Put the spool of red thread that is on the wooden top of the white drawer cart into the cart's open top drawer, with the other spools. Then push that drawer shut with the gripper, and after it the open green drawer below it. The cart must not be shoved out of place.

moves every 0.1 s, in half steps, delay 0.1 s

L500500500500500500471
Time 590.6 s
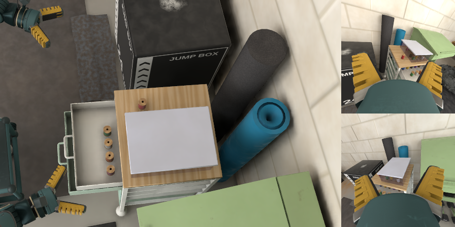C569 R476827310587507548549499413087e424742264 L451838440597507476476493403087e386753465

L512504494502502504500
L529512485507506511500
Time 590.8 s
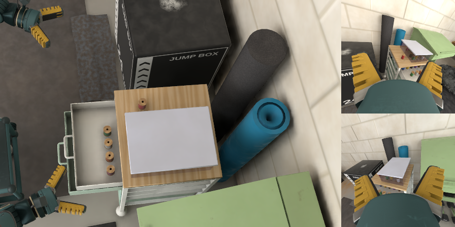C569 R476827310587507548549499413087e424742264 L451838440597508475476493403087e386753465

L552518475511512519500
L569524467516516525500
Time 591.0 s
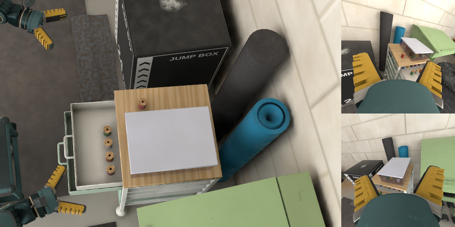C569 R476827310587507548549499413087e424742264 L456840438595514472472495404070e389752463

L577526463518516526500
L576528461518516529500
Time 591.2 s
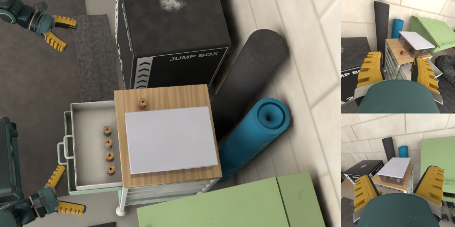C569 R476827310587507548549499413087e424742264 L464843434591525467467498406059e394751459

L578528462518516529500
L578526462518518529500
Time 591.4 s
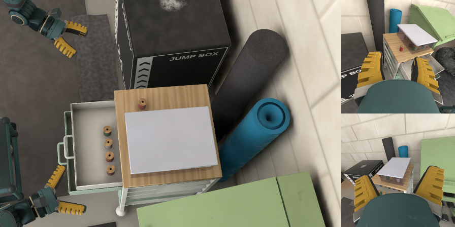C569 R476827310587507548549499413087e424742264 L472846430586536464461500408059e398751456

L578528462518518529500
L574528464519516528500
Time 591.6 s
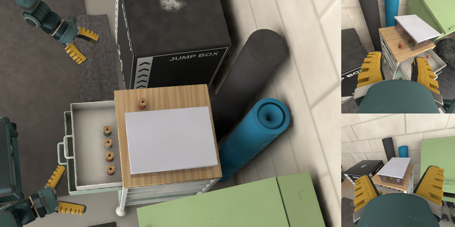C569 R476827310587507548548499413087e424742264 L480849426579547461455501411059e403751452

L576530461519516528500
L575530462518516529500
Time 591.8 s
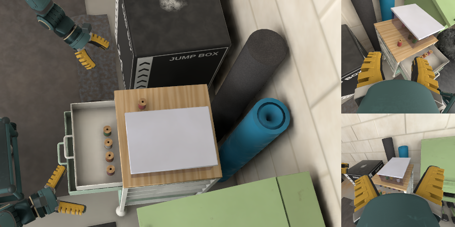C569 R476827310587507548548499413087e424742264 L488852422572557460450503414059e408753448

L574532464516516528500e556528457
L569532467516514525500e568518426
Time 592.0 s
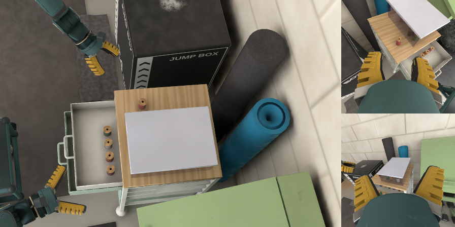C569 R476827310587507548548499413087e424742264 L496855418563566459444502417059e414756445

L565532465517514524500e578516393
L566536460518516526500
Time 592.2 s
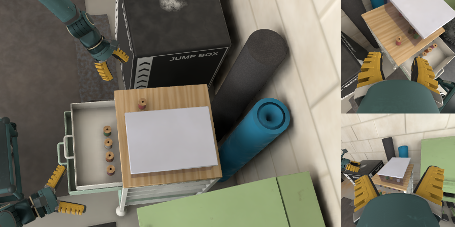C569 R476827310587507548548499413087e424742264 L503859415556573460440502420059e422758435

L561538464516516525500
L545530472512512520500
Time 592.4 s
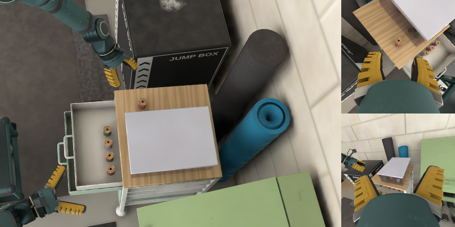C569 R476827310587507548549499413087e424742264 L510863411546580461435501424059e430762422

L528520481509506515500
L512508491505502506500
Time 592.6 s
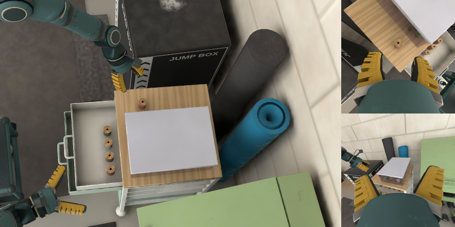C569 R476827310587507548549499413087e424742264 L513865409540584463433500426059e434765414

L502502497
hold
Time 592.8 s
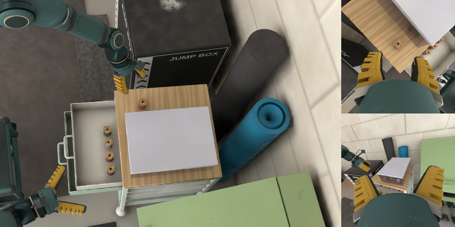C569 R476827310587507548549499413087e424742264 L514865408540584464432500426059e434766413

hold
L512520491
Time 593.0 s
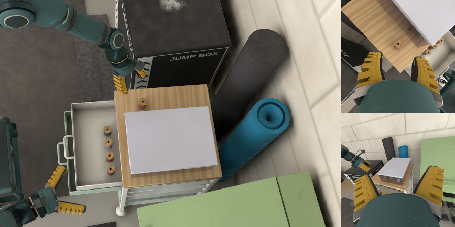C569 R476827310587507548549499413087e424742264 L513865408540584464432500426059e434766413

L524542483500502500500
L532566472500504500500
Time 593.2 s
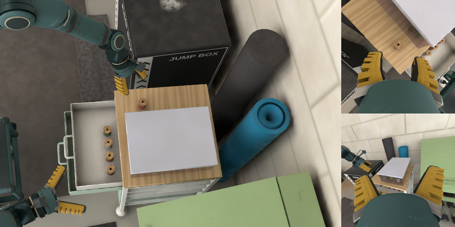C569 R476827310587507548549499413087e424742264 L516869407540584463432500427059e436770412

L535574469500504500500
L529568469500504500500
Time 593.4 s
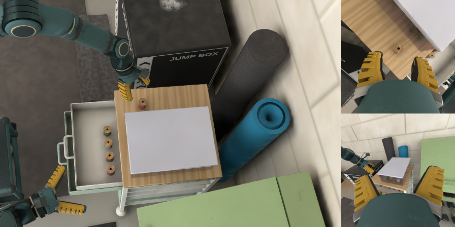C569 R476827310587507548549499413087e424742264 L519877403539584463431500428059e439778410

L524556476
L519540482
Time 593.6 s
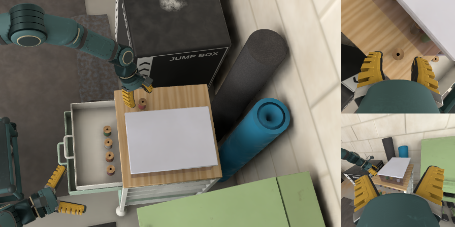C569 R476827310587507548549499413087e424742264 L522883401538584462430500429059e441785409

L514530488
L508516493
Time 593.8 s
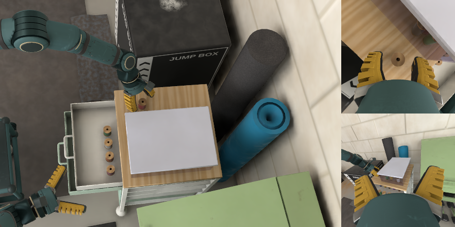C569 R476827310587507548549499413087e424742264 L524886399538584462430500429059e442789407

hold
hold
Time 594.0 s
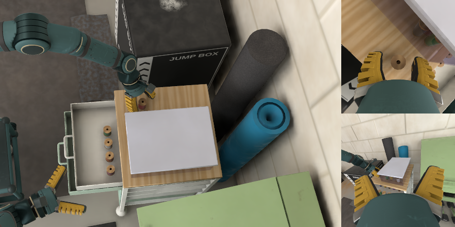C569 R476827310587507548549499413087e424742264 L524887399538584462430500429059e442790407

L500498500498500499460
L500500500500500500460
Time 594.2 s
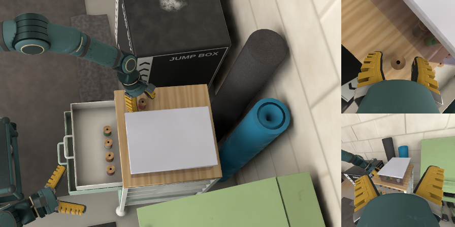C569 R476827310587507548549499413087e424742264 L524887399539584462430500429059e442790408

L500500500500500500460
L500500500
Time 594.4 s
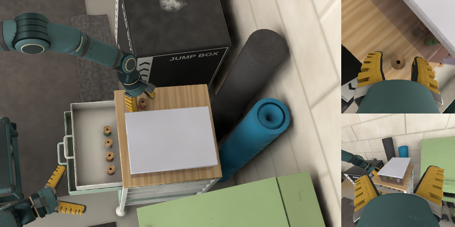C569 R476827310587507548549499413087e424742264 L524887399538584462430500429055e442790407

L502500501500500500460
L502500501500500500466
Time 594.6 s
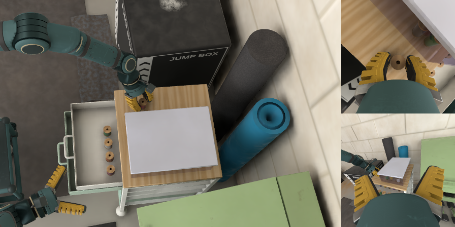C569 R476827310587507548549499413087e424742264 L524886399539584462430500429026e442790408

hold
L498502499
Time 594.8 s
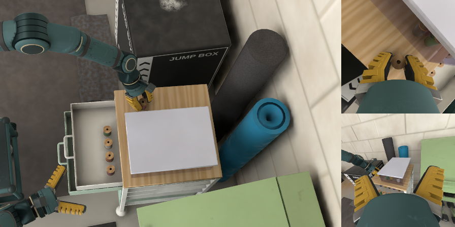C569 R476827310587507548549499413087e424742264 L524886399539584462430500429025e442790408

L498500499
L496484499
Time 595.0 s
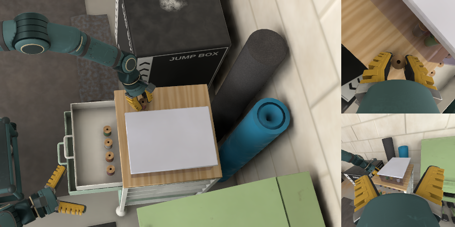C569 R476827310587507548549499413087e424742264 L524886399539584462430500429025e442790408

L490466500
L472450496
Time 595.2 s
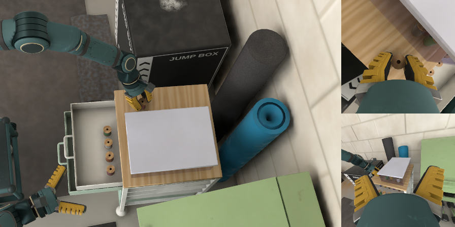C569 R476827310587507548549499413087e424742264 L523883399539584462430500429025e441786408

L452448493
L454458494
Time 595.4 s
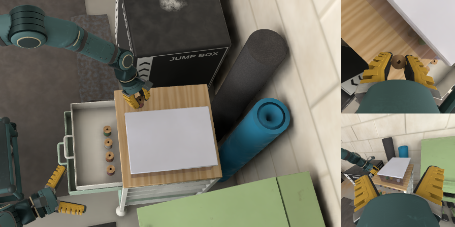C569 R476827310587507548549499413087e424742264 L518878398539584462430500428025e439778409

L468472495
L485488496
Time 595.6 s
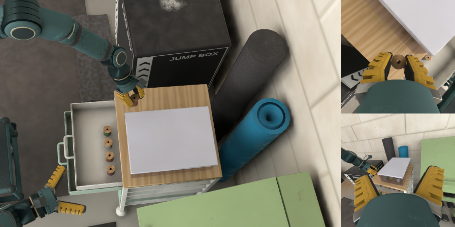C569 R476827310587507548549499413087e424742264 L515875398539584462430500428025e437773410

L494496498
hold
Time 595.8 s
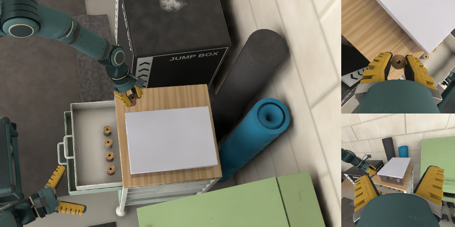C569 R476827310587507548549499413087e424742264 L514874398539584462430500429025e437772410

hold
L482500491500492500500
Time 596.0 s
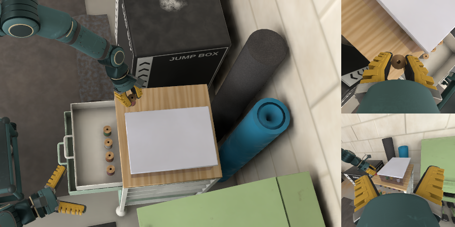C569 R476827310587507548549499413087e424742264 L514874398539584462430500429025e437772410

L462502480500484500500
L453502476500482500500
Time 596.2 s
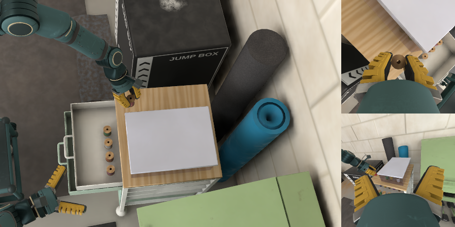C569 R476827310587507548549499413087e424742264 L510874396541584464434500425025e436769412

L454502477500484500500
L454504477500482500500e482482539
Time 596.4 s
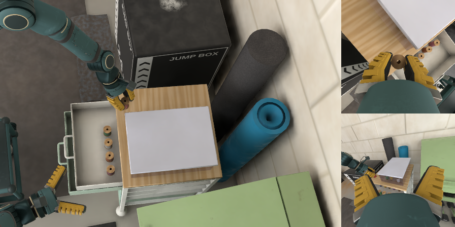C569 R476827310587507548549499413087e424742264 L505875393543584467439500421025e434766415

L454506477500482500500e479502572
L454510477500486503500e475534613
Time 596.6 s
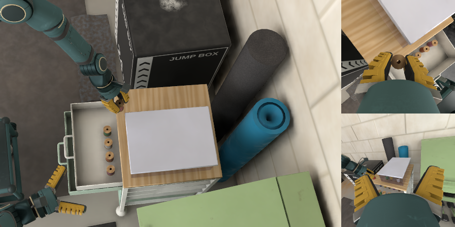C569 R476827310587507548549499413087e424743264 L501875391545584470444500417025e432766421

L463506486500488503500e472556623
L471502488498490499500
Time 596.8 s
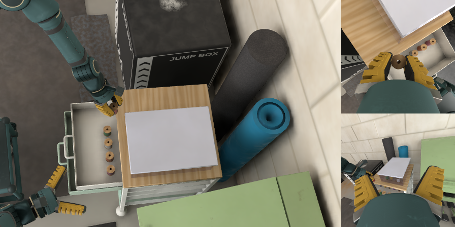C569 R476827310587507548549499413087e424742264 L497876389545585472448500415025e429771434

L472504483498488499500
L475504483498488499500
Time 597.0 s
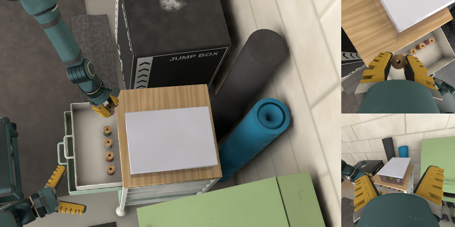C569 R476827310587507548549499413087e424742264 L494876388547584474451500413025e427775441

L474508485500488500500
L459526481500482500500
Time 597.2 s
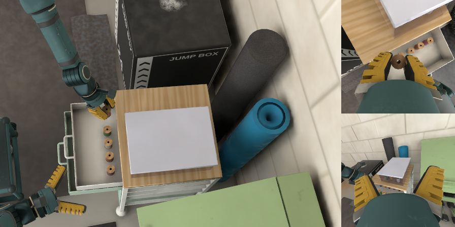C569 R476827310587507548549499413087e424742264 L491877386548584475455500411025e426778444

L444548471500472500500
L447570471500466500500
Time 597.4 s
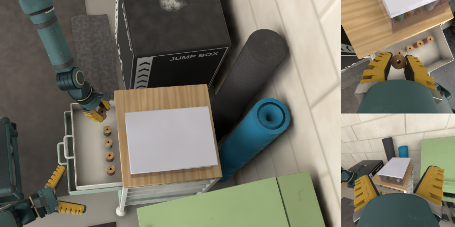C569 R476827310587507548549499413087e424742264 L485881383550584480464499407025e426786447

L459586478501464498500
L476590489501470498500
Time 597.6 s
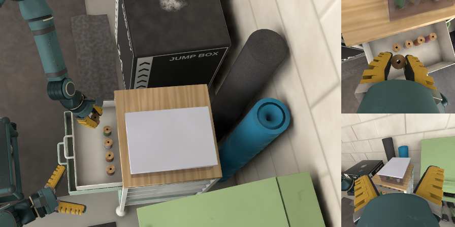C569 R476827310587507548549499413087e424742264 L481890381552584487476500403025e427797448

L489586494500476500500
L496572499500486500500
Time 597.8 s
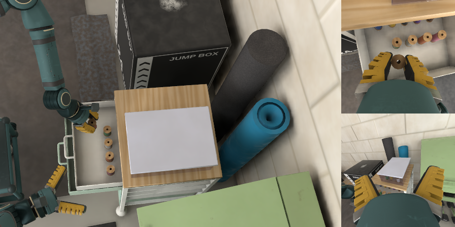C569 R476827310587507548549499413087e424742264 L480899380553584491485500401025e428807447

L498560499
L500542500
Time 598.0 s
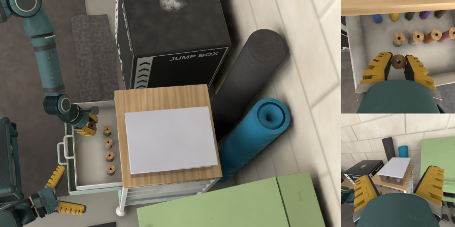C569 R476827310587507548549499413087e424742264 L480905380554584493487500401025e428813446

L498530499500500500524
L499516502
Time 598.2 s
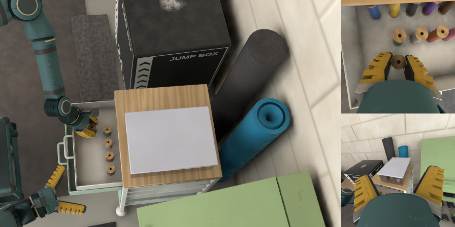C569 R476827310587507548549499413087e424742264 L480909380554584493487500401025e428816445

hold
L500500500
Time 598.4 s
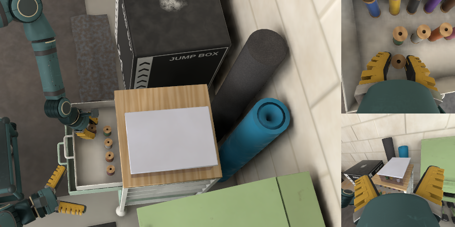C569 R476827310587507548549499413087e424742264 L479909380554584493487500401046e428816445

hold
hold
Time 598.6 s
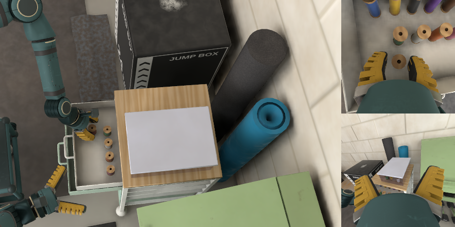C569 R476827310587507548549499413087e424742264 L479909380554584493487500401046e428816445

hold
L493478502
L483454502500500500460
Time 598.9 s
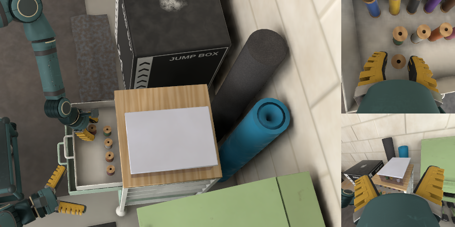C569 R476827310587507548549499413087e424742264 L479909380554584493487500401046e428815445

L468430498500500500460
L453426489500500500460
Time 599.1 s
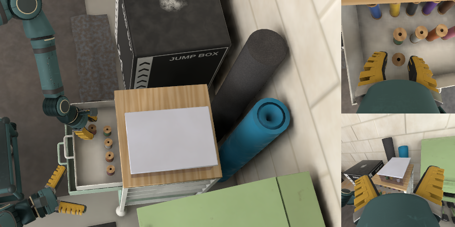C569 R476827310587507548549499413087e424742264 L477903380554584493487500401046e427810448

L437442471
L423468453
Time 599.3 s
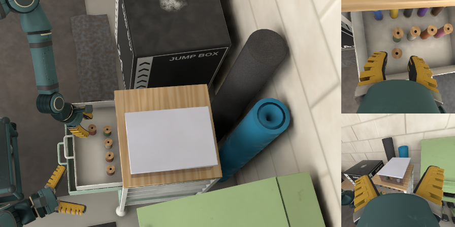C569 R476827310587507548549499413087e424742264 L472895379554584493487500401038e426806449

L414488438500500500473
L412500434501500498500
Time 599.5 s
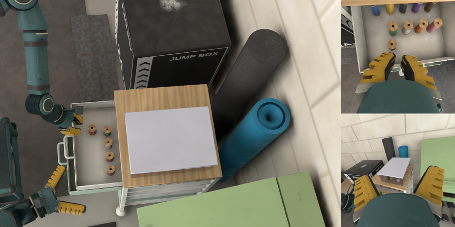C569 R476827310587507548549499413087e424742264 L463893373554584493487500401003e428808447

L415518436
L421538441498500499500
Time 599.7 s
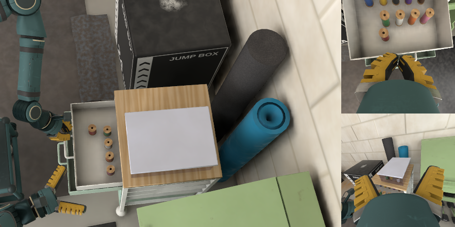C569 R476827310587507548549499413087e424742264 L454893366554584493487500401003e430813442

L448566459
L471588475
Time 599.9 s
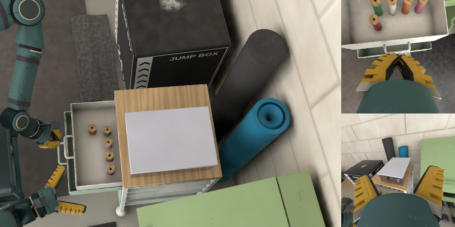C569 R476827310587507548549499413087e424742264 L447898361555583492487499401000e431821438

L502584491501500498500
L521568499
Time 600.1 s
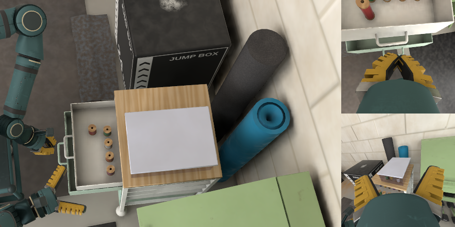C569 R476827310587507548549499413087e424742264 L445908359555583493487500401000e430828435

L538540504500500497500
L549520508
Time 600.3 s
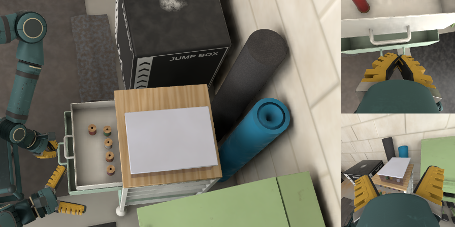C569 R476827310587507548549499413087e424742264 L448914359555583493487500401000e430830434

L564504509
L575500511498500499500
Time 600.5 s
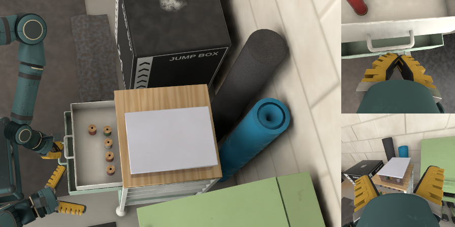C569 R476827310587507548549499413087e424742264 L453915360556583493487500401000e430829434

L585500511500500497500
L587498512
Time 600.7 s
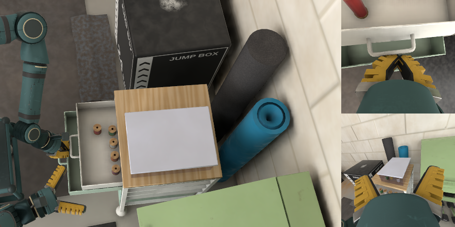C569 R476827310587507548549499413087e424742264 L461916361556582492487499401000e431827434

L590498512500500497500
L587498512500500497500
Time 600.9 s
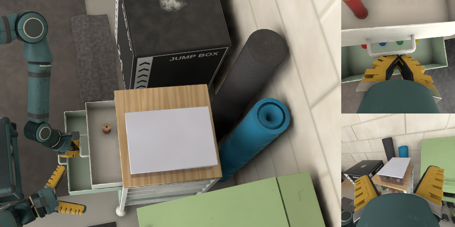C569 R476827310587507548549499413087e424742264 L470916362557582492487500401000e432826433

L586496514501500496500
L580496512501500496500
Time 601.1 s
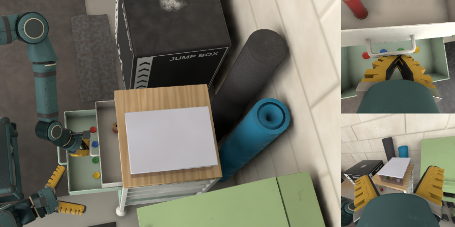C569 R476827310587507548549499413087e424742264 L479916363558581492487500401000e433824431

L564496509
L545496507500500497500
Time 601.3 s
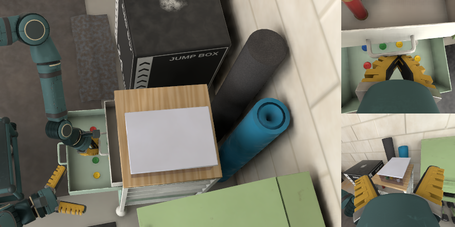C569 R476827310587507548549499413087e424742264 L485916364558581492487500401000e434824430

L528496504
L520496503
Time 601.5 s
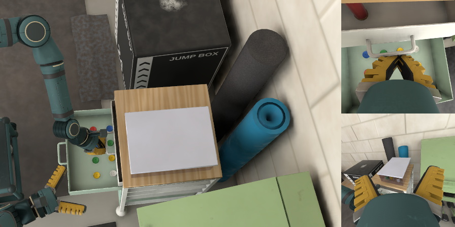C569 R476827310587507548549499413087e424742264 L491916365559580492487499401000e434824428

L510496503
hold
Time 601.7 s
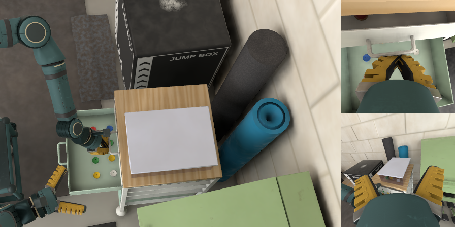C569 R476827310587507548549499413087e424742264 L493916365559580492487499401000e435824428

hold
L494496501
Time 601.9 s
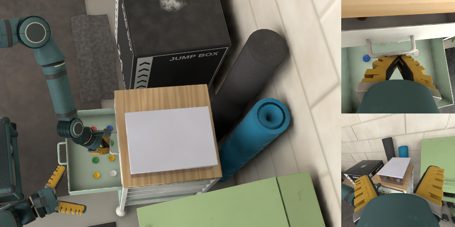C569 R476827310587507548549499413087e424742264 L493916365559580492487499401000e435824428

L483496499
L458496495502500501500
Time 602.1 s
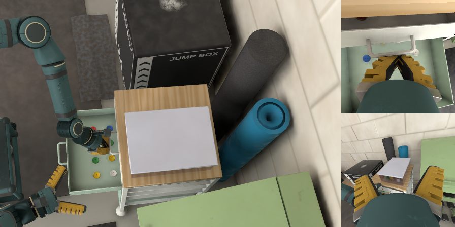C569 R476827310587507548549499413087e424742264 L492916365559580492487499401000e434824429

L433496491
L412498490
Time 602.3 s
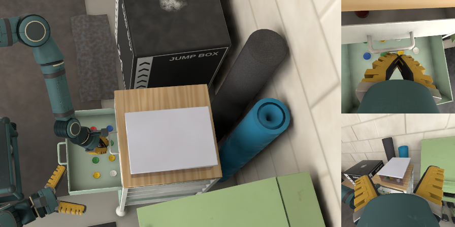C569 R476827310587507548549499413087e424742264 L487915364559580492487500401000e434824430

L394496486500500503500
L388496484
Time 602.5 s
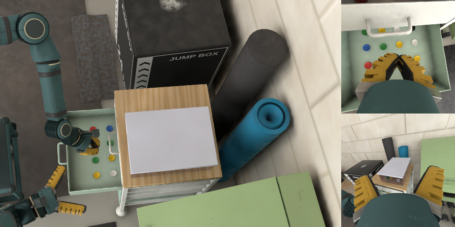C569 R476827310587507548549499413087e424742264 L477915363559581492487500401000e432825433

L388494484500500503500
L390496485500500503500
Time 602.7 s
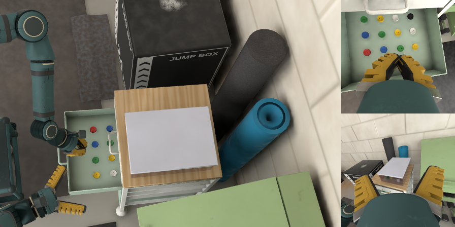C569 R476827310587507548549499413087e424742264 L466914361558581492487500401000e431827435

L388498484500500503500
L396506487500500503500
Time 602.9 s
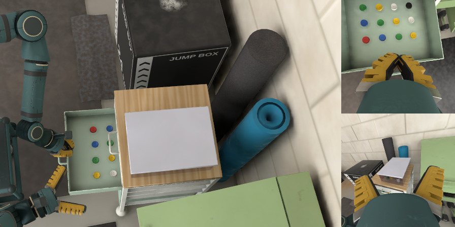C569 R476827310587507548549499413087e424742264 L454913360557582492487500401000e429829435

L406522487
L436552491500500503500
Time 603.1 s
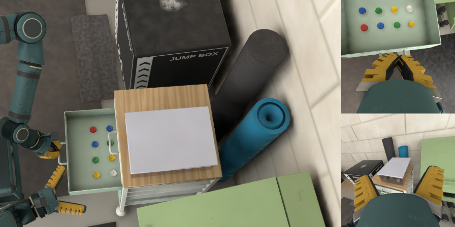C569 R476827310587507548549499413087e424742264 L444914359556582492487500401000e428834435

L465580493
L494590501500500503500
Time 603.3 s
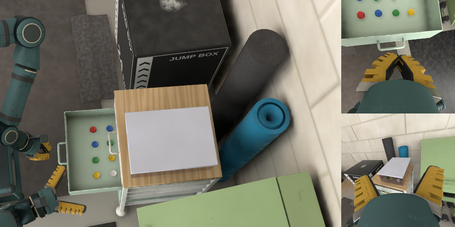C569 R476827310587507548549499413087e424742264 L438920358556583492487499401000e426840433

L513582503
L533554506e499514484
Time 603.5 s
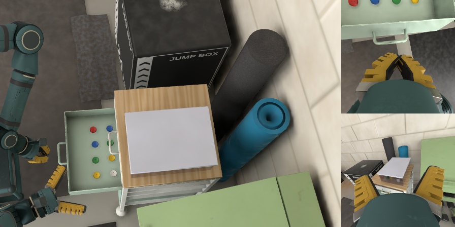C569 R476827310587507548549499413087e424742264 L438930358555583492487500401000e424845431

L546528506500500500500
L562508508501500498500
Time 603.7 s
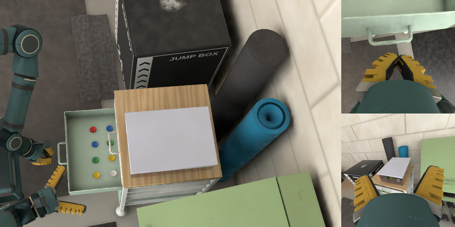C569 R476827310587507548549499413087e424742264 L442935358555583492487500401000e425845430

L571500510
L580498512500500497500
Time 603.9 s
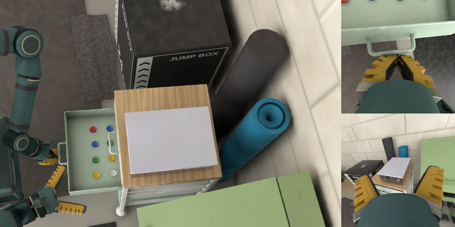C569 R476827310587507548549499413087e424742264 L448936359555583493487500401000e426843429

L587498512
L587498512500500497500
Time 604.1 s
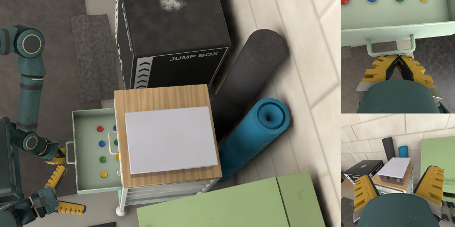C569 R476827310587507548549499413087e424742264 L456936360556583492487500401000e428841429

L589496513501500496500
L590496512501500496500
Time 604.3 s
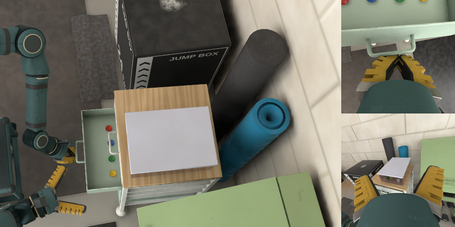C569 R476827310587507548549499413087e424742264 L465936361557582492487499401000e429840428

L589496513
L587496512500500497500
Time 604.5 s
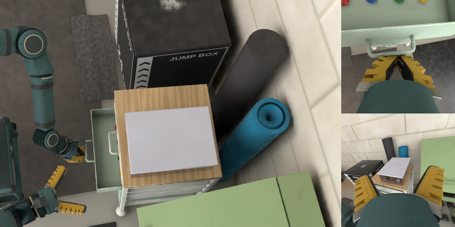C569 R476827310587507548549499413087e424742264 L474936362557582492487500401000e430838426

L583496511501500496500
L564496509501500496500
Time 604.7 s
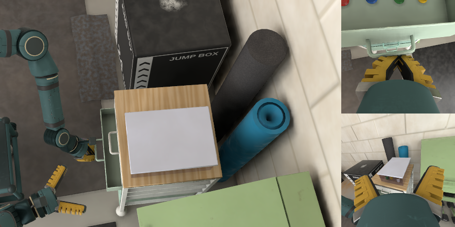C569 R476827310587507548549499413087e424742264 L483936364558581492487499401000e432838423

L545496507
L529496505
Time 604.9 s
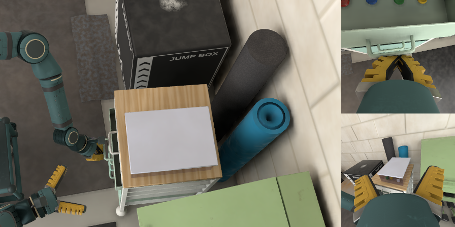C569 R476827310587507548549499413087e424742264 L489936364559581492487500401000e432837421

L520496503
L510496503
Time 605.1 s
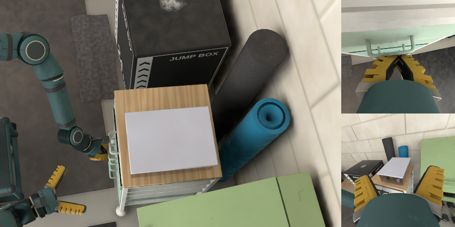C569 R476827310587507548549499413087e424742264 L492936365559581492487500401000e433837420

hold
hold
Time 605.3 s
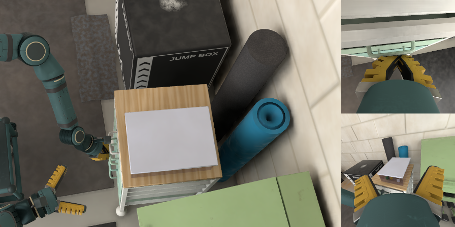C569 R476827310587507548549499413087e424742264 L493936365559581492487500401000e433837420

L496496502e503494500
L486496499
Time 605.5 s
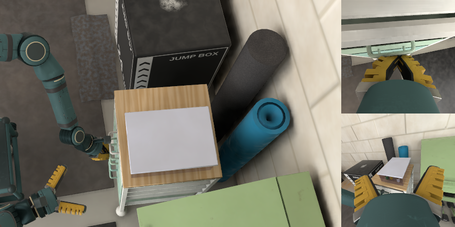C569 R476827310587507548549499413087e424742264 L492936365559580492487500401000e433837420

L462496496
L438496492500500500540
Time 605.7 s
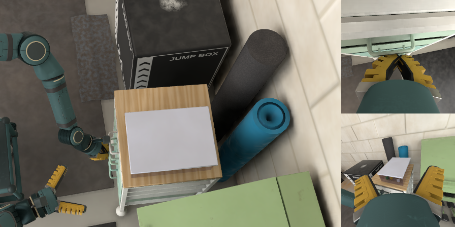C569 R476827310587507548549499413087e424742264 L491935365559580492487500401000e433837420

L415488489500500500540
L403474488500500500540
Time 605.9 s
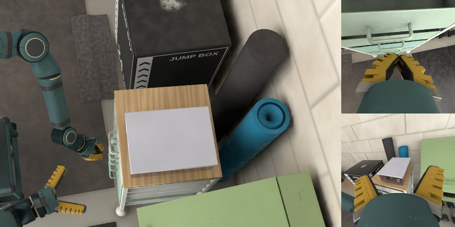C569 R476827310587507548549499413087e424743264 L481934364559580492487500401001e431837425

L404458486500500500540
L419450490500500500540
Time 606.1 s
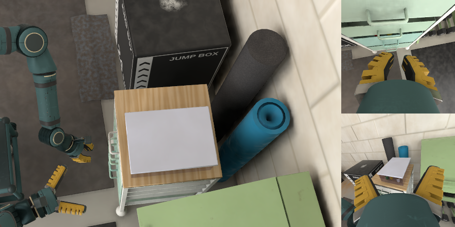C569 R476827310587507548549499413087e424743264 L471930362559580492487500401041e430836429

L441456492500500500540
L462468496500500500528
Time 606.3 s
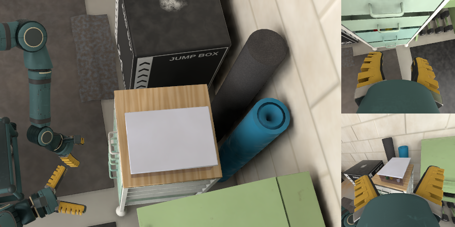C569 R476827310587507548549499413087e424742264 L464925361560580492487500401081e430834432

L481484495
hold
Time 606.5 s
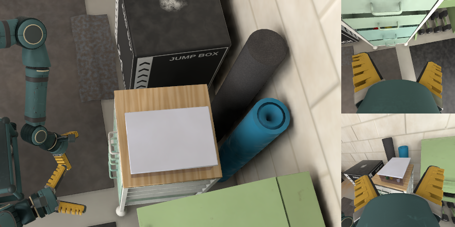C569 R476827310587507548549499413087e424742264 L462923361560580492487500401087e429833433

hold
hold
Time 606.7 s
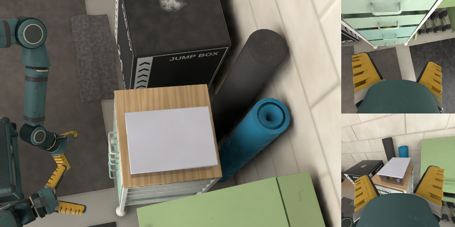C569 R476827310587507548549499413087e424742264 L462923361559580492487500401087e430833432

hold
hold
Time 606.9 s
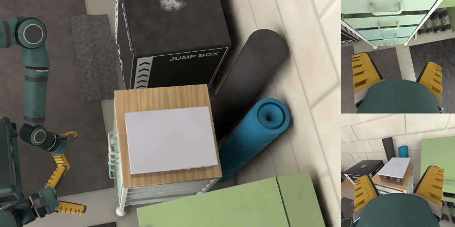C569 R476827310587507548549499413087e424742264 L462923361559580492487500401087e430833432

hold
hold
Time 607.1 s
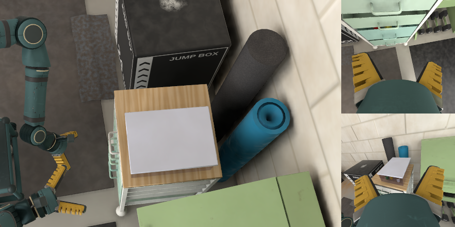C569 R476827310587507548549499413087e424742264 L462923361559580492487500401087e430833432

hold
hold
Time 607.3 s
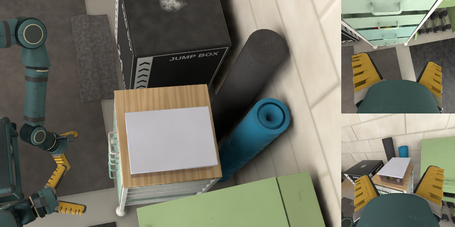C569 R476827310587507548549499413087e424742264 L462923361559580492487500401087e430833432

done
